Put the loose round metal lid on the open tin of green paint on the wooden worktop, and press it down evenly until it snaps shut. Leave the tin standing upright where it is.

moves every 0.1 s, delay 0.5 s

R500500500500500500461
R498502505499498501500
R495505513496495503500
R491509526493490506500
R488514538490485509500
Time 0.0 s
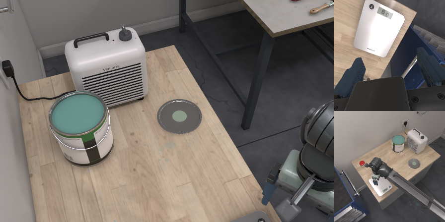C550 R554646313501600496583497445094e570598331

R485517546489483512500
R483519550490483514500
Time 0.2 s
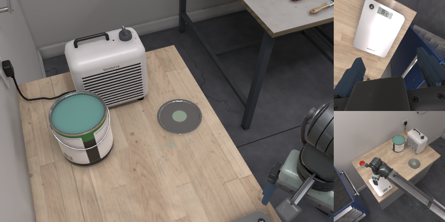C550 R554646313501600496584497445093e570598331

R482521554491483516500
R482522553493484516500
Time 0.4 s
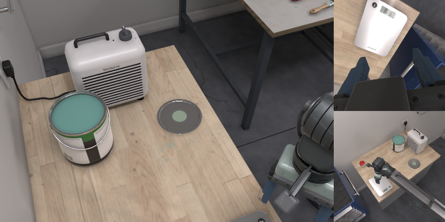C550 R551649319497599491588499452070e571600339

R482523555494485517500
R482522552496486517500
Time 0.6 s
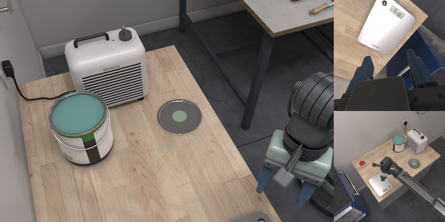C550 R549651326492598483592501461057e572603347

R482523553498488518500
R483523552499490518500
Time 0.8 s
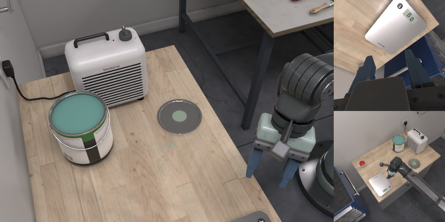C550 R544657340482594473596512476055e574611369

R483523554500490518500
R483524552502491517500
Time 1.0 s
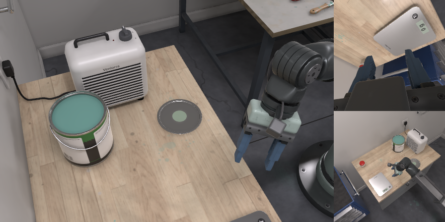C550 R541661350475591467597520484055e575615377

R483524553503493518500
R483525554504494518500
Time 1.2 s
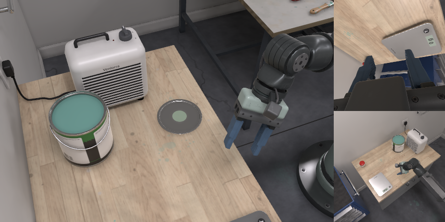C550 R537666361467586462594532493055e577622391

R483525554506495517500
R483526554507495516500
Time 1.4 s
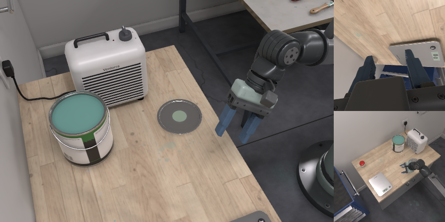C550 R534671373459581458589545500055e579630404

R484525551507496516500
R485523548508498515500
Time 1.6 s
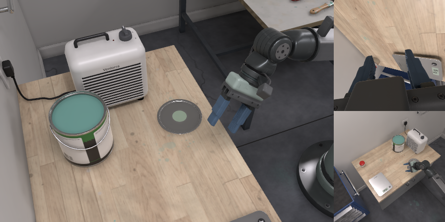C550 R530676385451576456582556506055e580637415

R488519540507499511500
R492513528506499507500
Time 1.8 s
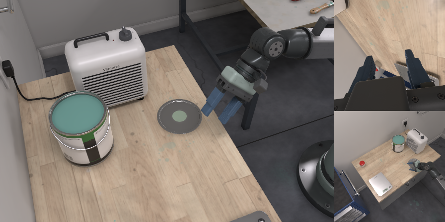C550 R526682396443570456574567512055e582645426

R496507515503500504500
R498503506501500502500
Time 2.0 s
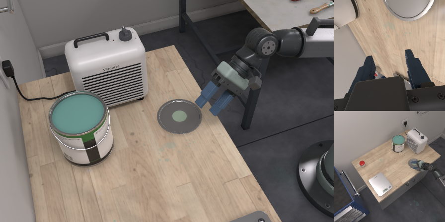C550 R522687408437565457564574518055e582653436

hold
hold
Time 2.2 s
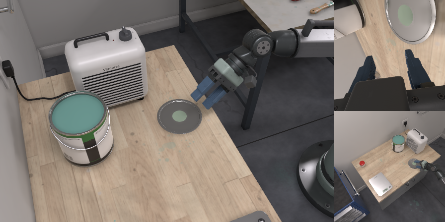C550 R519692418431560460556580523055e583660444

hold
hold
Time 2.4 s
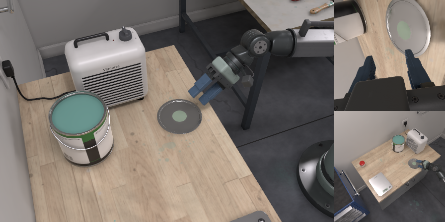C550 R518694423428558462552581527055e583663449

R494503498
R486507496500501500500
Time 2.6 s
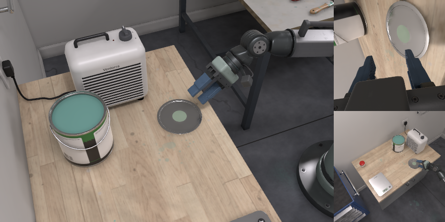C550 R518695424428558462551582527055e584665450

R476511493
R471513491500501500500
R472516492
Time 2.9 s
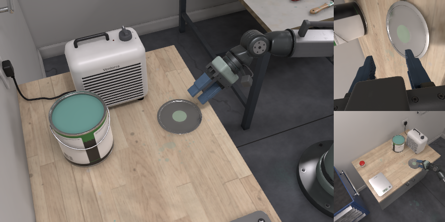C550 R518695424428558462551582527055e584664450

R478518494
R487516496
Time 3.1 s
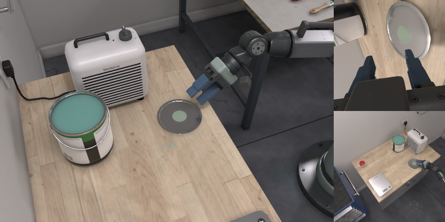C550 R515696423428558462551582527055e581666449

R496513499
R506507502
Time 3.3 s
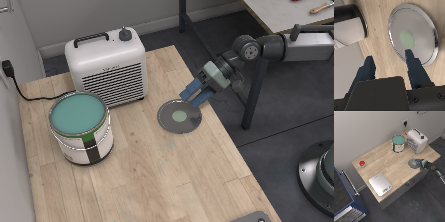C550 R510698422427558463551582526055e578667448

R513503505
R521503508
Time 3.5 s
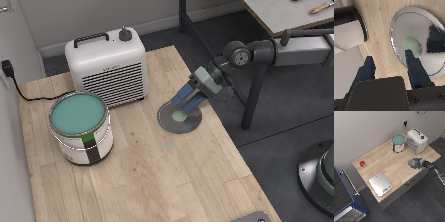C550 R504702420427558463552582526055e572670446

R526503510
R529503511
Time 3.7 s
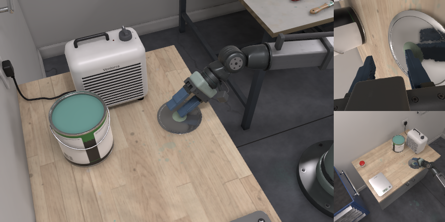C550 R502706419427558463552582526055e568673445

R527503511
R523503509
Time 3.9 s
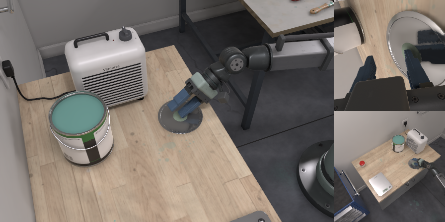C550 R504706420427557463551582526052e571674446

R516502506
R510494504
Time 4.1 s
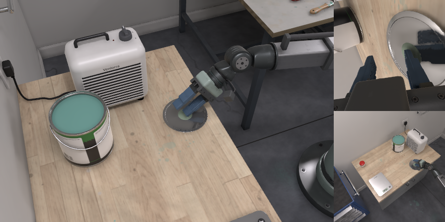C550 R508706422427557463551582526052e573674447

R508487503
R519488509500500500500
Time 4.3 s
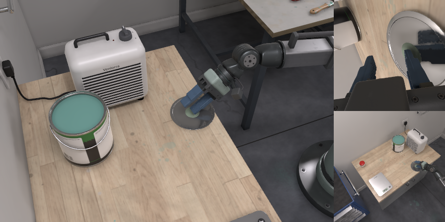C550 R514706424427557463551582526053e579674449

R533494516500500501500
R539497520499500502500
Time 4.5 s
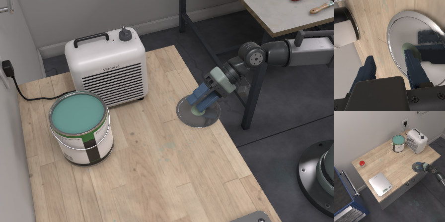C550 R518706426427557463551582526053e584674450

R537501519498500503500
R529511515498500504500
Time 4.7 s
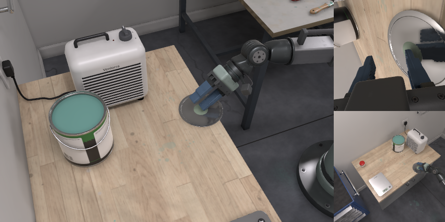C550 R520704426427557463551582526055e586673451

R517520509497500506500
R506522503496500508500
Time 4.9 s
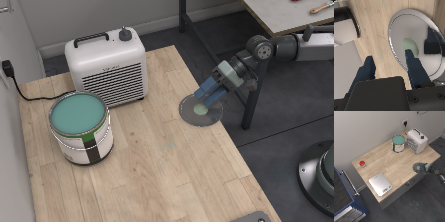C550 R527702430427557463551582526055e594671455

R500520499495500510500
R496515498494500512500
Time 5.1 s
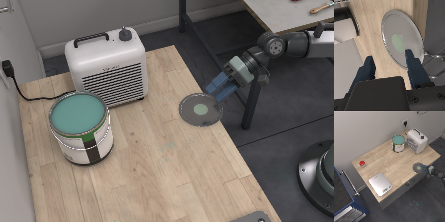C550 R533701433426556462550583525055e598671457

R495508497493500513500
R494504497493500513500
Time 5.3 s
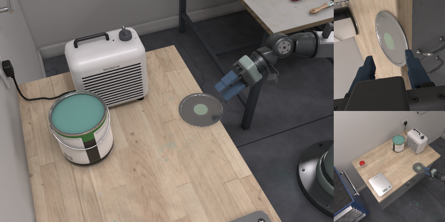C550 R540706436423550461545586523055e609678461

R495502498494500512500
R496502498495500512500
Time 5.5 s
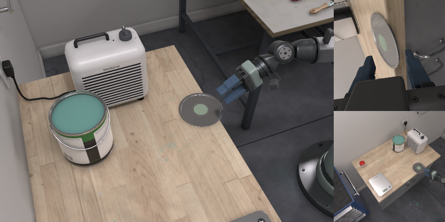C550 R540709436421545459540589520055e610681462

R497501498495500511500
R496501498494500512500
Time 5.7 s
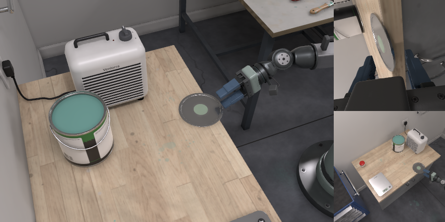C550 R539712436417535457531594516055e611689462

R497500498494500512500
R498500499496501508500
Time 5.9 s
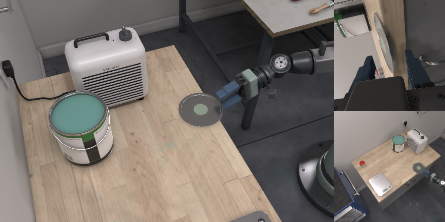C550 R538713435414525456522597511055e612694463

R499499500
hold
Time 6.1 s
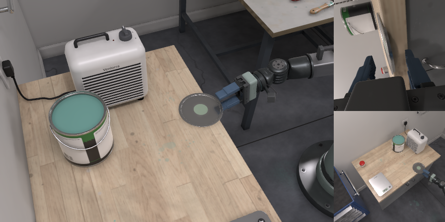C550 R537714435412516455514599507055e612699463

hold
R500500500500500500460
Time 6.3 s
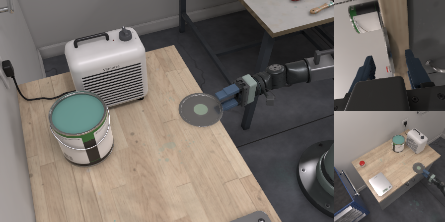C550 R536714434411506455505600503055e612704463

R500500500500500500460
R500500500500499500460
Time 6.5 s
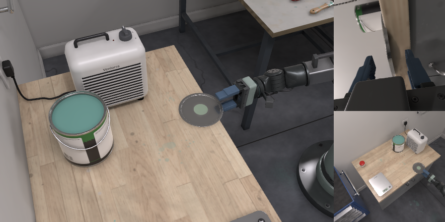C550 R536714434411500455500600500055e612708462

hold
R500500500500500500460
R500500500500501500460
R500500500500500500467
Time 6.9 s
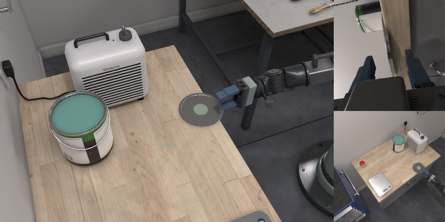C550 R536714434410500455500600500055e612708462

hold
hold
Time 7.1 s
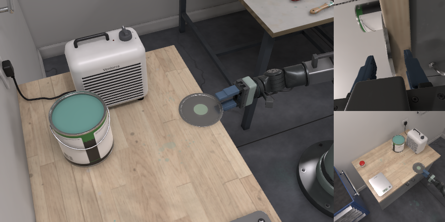C550 R536714434411500455500600500042e611708462

hold
hold
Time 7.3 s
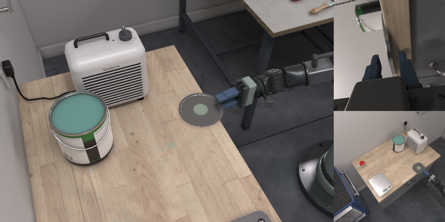C550 R536714434411500455500600500028e611708462

hold
hold
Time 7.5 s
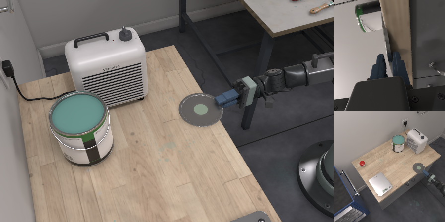C550 R536714434411500455500600500010e611708462

hold
R500491500
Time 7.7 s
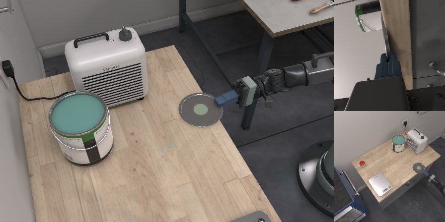C550 R536714434411500455500600500003e611708462

R499480500
R492468497
R483459493
R472456489
R465457487499499501500
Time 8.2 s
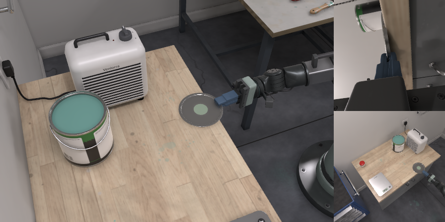C550 R536713434411500455500600500002e611707462

R462457486
R462458485500499501500
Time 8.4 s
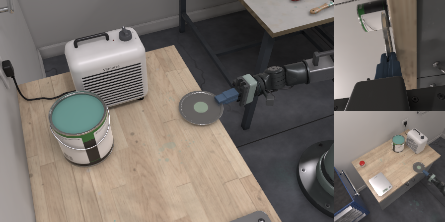C550 R536710434411501455500600500002e611704462

R459460484500498500500
R457465484
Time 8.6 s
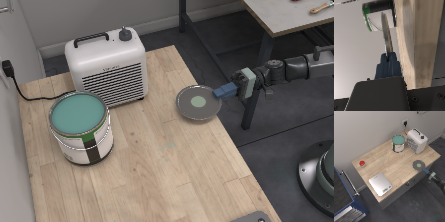C550 R532701433411501455501600501002e608697461

R454472482
R451478480500499501500
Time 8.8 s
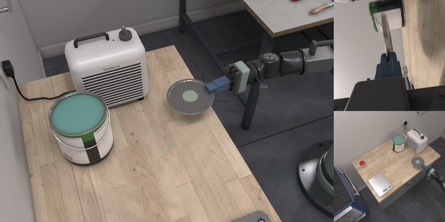C550 R524691430411500454500600500002e600689459

R451487481
R449494481500499500500
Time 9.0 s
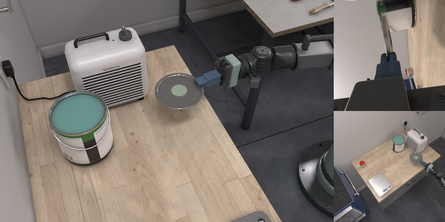C550 R516682427411500454500600500002e592682456

R449500480499499500500
R450505480
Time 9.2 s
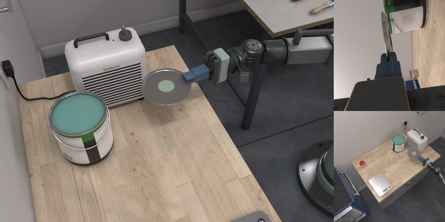C550 R506674423412501452501600500002e582675454

R453506482500499500500
R456506484
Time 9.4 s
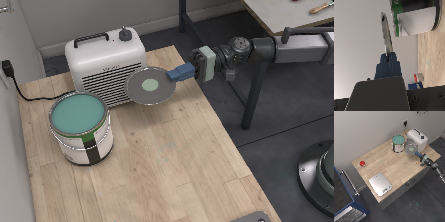C550 R495669419412500452500600500002e570670450

R468504488500499500500
R478503492
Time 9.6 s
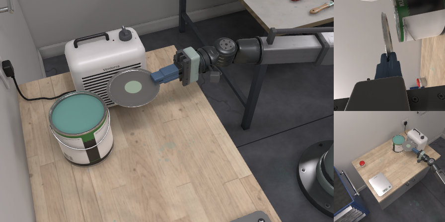C550 R484667415413500451500600500002e559669446

R490501496
hold
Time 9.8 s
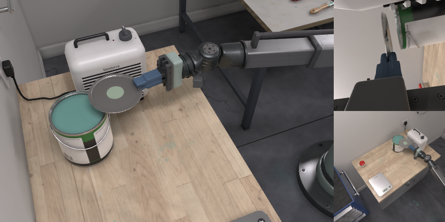C550 R473668410413500451500600499002e548670442

hold
hold
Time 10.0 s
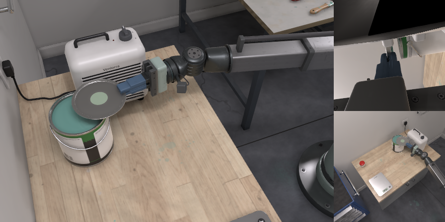C550 R463670406413500450500600500002e537671439

R499506500
R498511501
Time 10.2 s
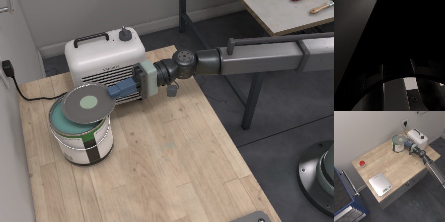C550 R458670404414500450500600500002e532671438

R499511501
R500507500
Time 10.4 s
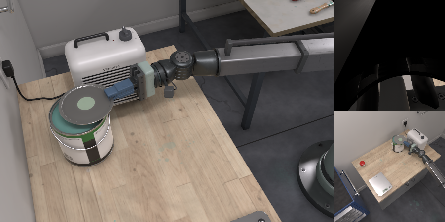C550 R457670404414500450500600500002e531672437

R500504500
R500502500
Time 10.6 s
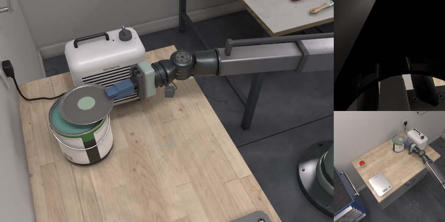C550 R457671404414500450500600500002e531672437

hold
R500501500500501500500
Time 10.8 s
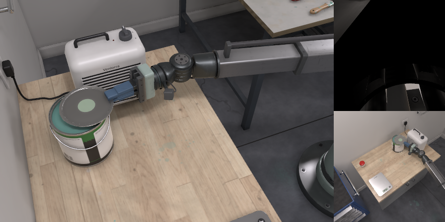C550 R457673404414500450500600500002e531674438

hold
hold
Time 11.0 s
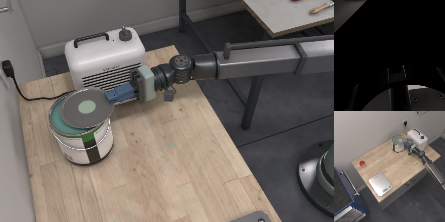C550 R457675404414500450500600500002e531675438

R500501500501500500515
hold
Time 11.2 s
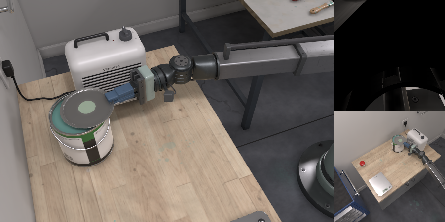C550 R457675404414500450500600500002e531675438

hold
hold
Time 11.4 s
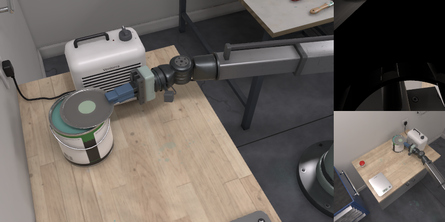C550 R457675404413499450500600500002e531676437

hold
hold
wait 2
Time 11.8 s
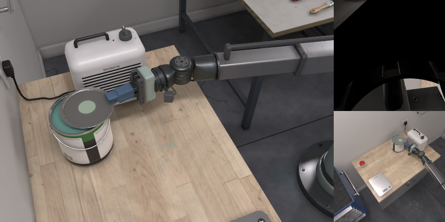C550 R457675404413499450499600500002e531676437

R507500504
R515500509
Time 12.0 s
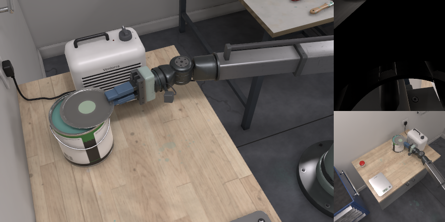C550 R457675404413500450499600500017e531676437

R518499510
R515498509500500499500
R509493505502499495500
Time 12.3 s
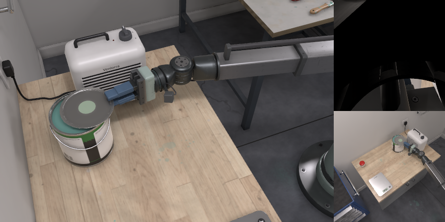C550 R457675404413500450500600500017e531676437

R503486502505499492500
R497482499506500489500
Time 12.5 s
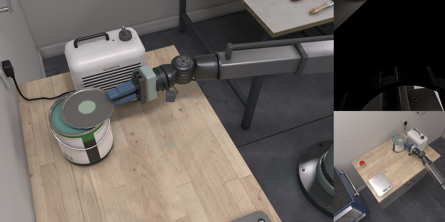C550 R459675405413500450500600500017e532676438

R490483495507500487500
R486484493508500486500
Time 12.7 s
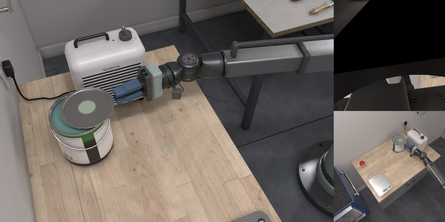C550 R463675408413500450500600500017e538675441

R479489490509501485500
R468495483509501484500
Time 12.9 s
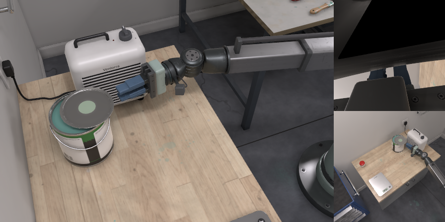C550 R464673408414505449504600503017e539673441

R462502479509500485500
R465508480508500488500
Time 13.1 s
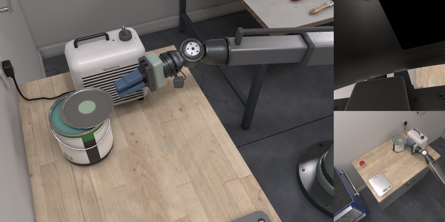C550 R463669408415515450513599508017e538665441

R475511485505500492500
R488514493502500496500
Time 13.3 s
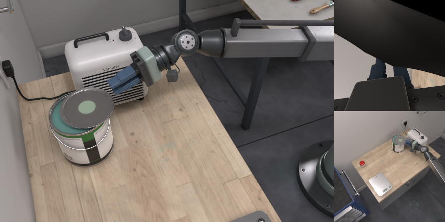C550 R460665406417528451524596514017e533655439

R495512497
R497506498
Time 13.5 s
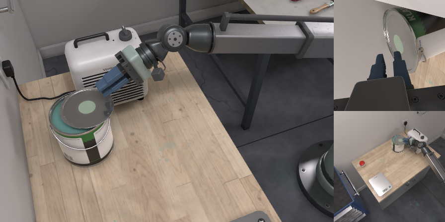C550 R452665402421541454535591520017e524647434

R494502496
R489502493
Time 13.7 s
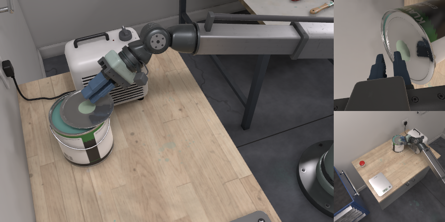C550 R444667398425550457543587525017e514643429

R487502492
R488502493
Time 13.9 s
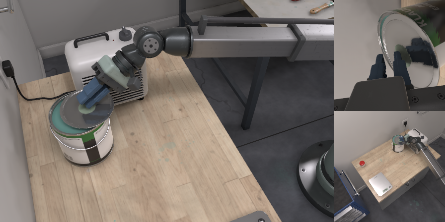C550 R443670397426552457545586526017e510644426

R492502495
R496502497
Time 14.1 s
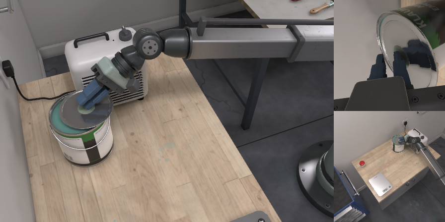C550 R442670396426551457544586526017e509645426

hold
hold
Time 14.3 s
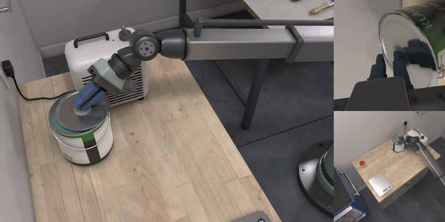C550 R439670395426551457544586526017e507645425

R500505499
R500509499
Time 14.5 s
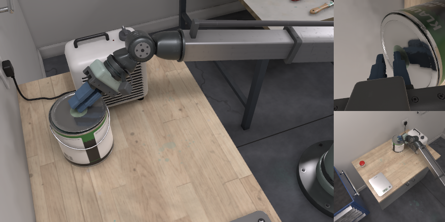C550 R437670394426552457544586526017e505645424

R499513499
R499517499
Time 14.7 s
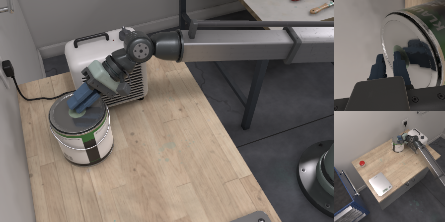C550 R437670393426552457545586526017e504645423

R499518499
R498519499
hold
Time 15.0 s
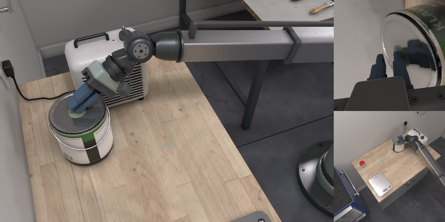C550 R437670393426551457544586526016e504645423

R498518498
hold
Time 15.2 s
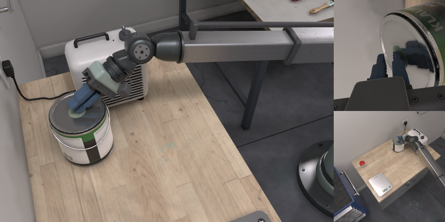C550 R437671393425551457544586526014e504646423

R498517498
R498512498
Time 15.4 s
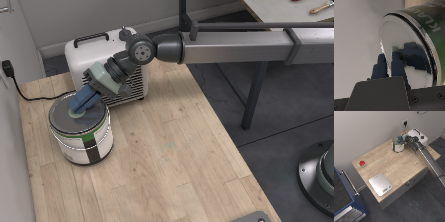C550 R437672394425550457543587525011e504647424

R498506498
R498502498
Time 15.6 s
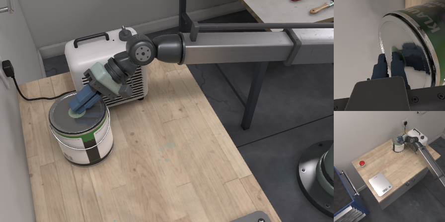C550 R437672394424549457542587525011e504647424

R499500499
R503500501
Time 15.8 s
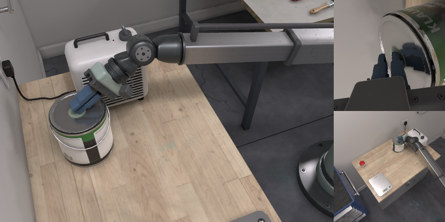C550 R437672394424549457542587525011e505648424

R506501503
hold
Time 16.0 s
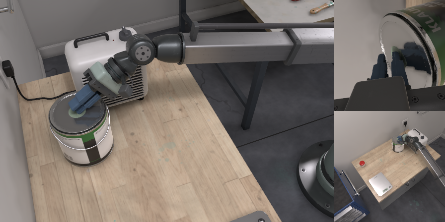C550 R437671394425549457543587525013e505647424

hold
hold
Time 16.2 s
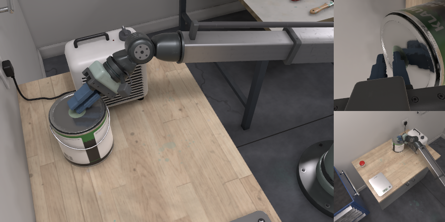C550 R437670393425551457544586525016e504646423

R503493502500500499540
R506482504500500499540
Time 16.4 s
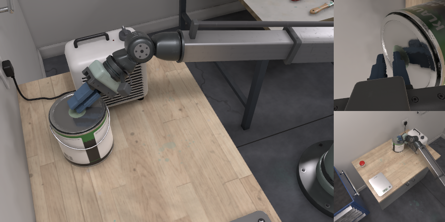C550 R437670394425551457544586526016e504645423

R515472508500500500540
R524468513500500500540
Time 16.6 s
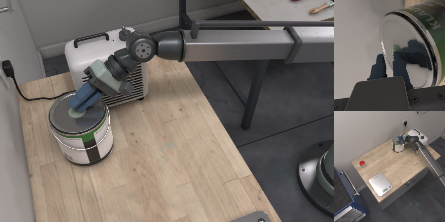C550 R438670394425551457544586526016e505645424

R531470518500500500540
R535474520500500500540
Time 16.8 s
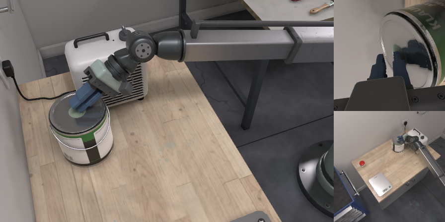C550 R438670394426551457544586526017e505645424

R536477521500500500540
R533478520500500500539
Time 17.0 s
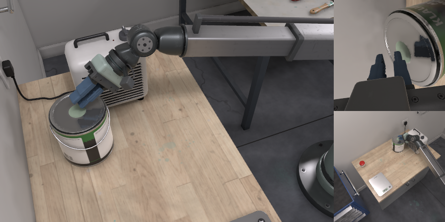C550 R441663396426551457545586526028e508638426

R526483516
R518488510
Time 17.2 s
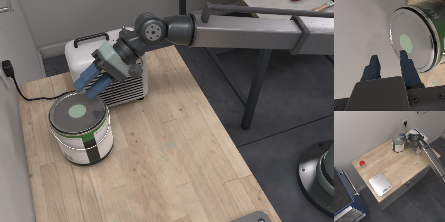C550 R446658398426552457545586526041e511635427

R509495504
R503499501
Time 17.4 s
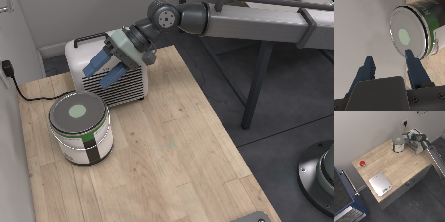C550 R454653403426552457545586526059e519630431

hold
hold
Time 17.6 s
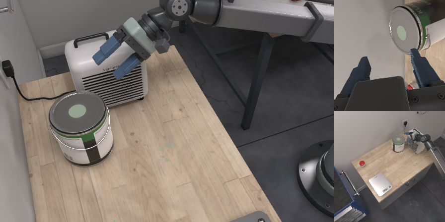C550 R462647408426552457545586525082e529624437

hold
hold
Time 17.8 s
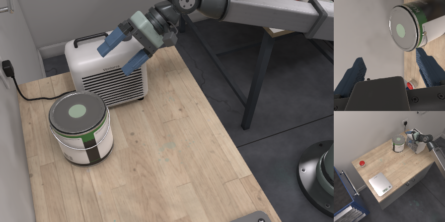C550 R464646409426551457545586526094e530623438

hold
hold
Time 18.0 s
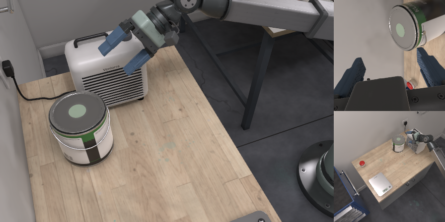C550 R465646409426552457545586526094e531623438

hold
hold
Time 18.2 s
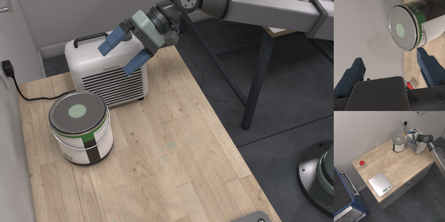C550 R465646409426552457545586526094e531623438

hold
hold
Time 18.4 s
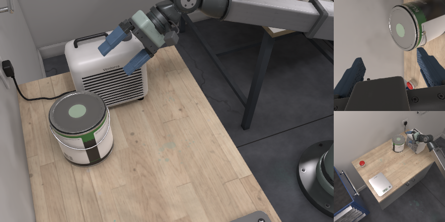C550 R465646409426552457545586526094e531623438

hold
hold
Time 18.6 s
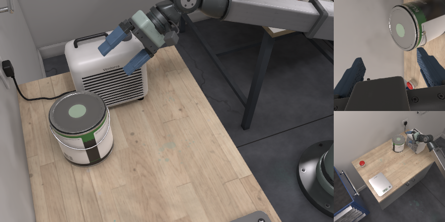C550 R465646409426552457545586526094e531623438

done
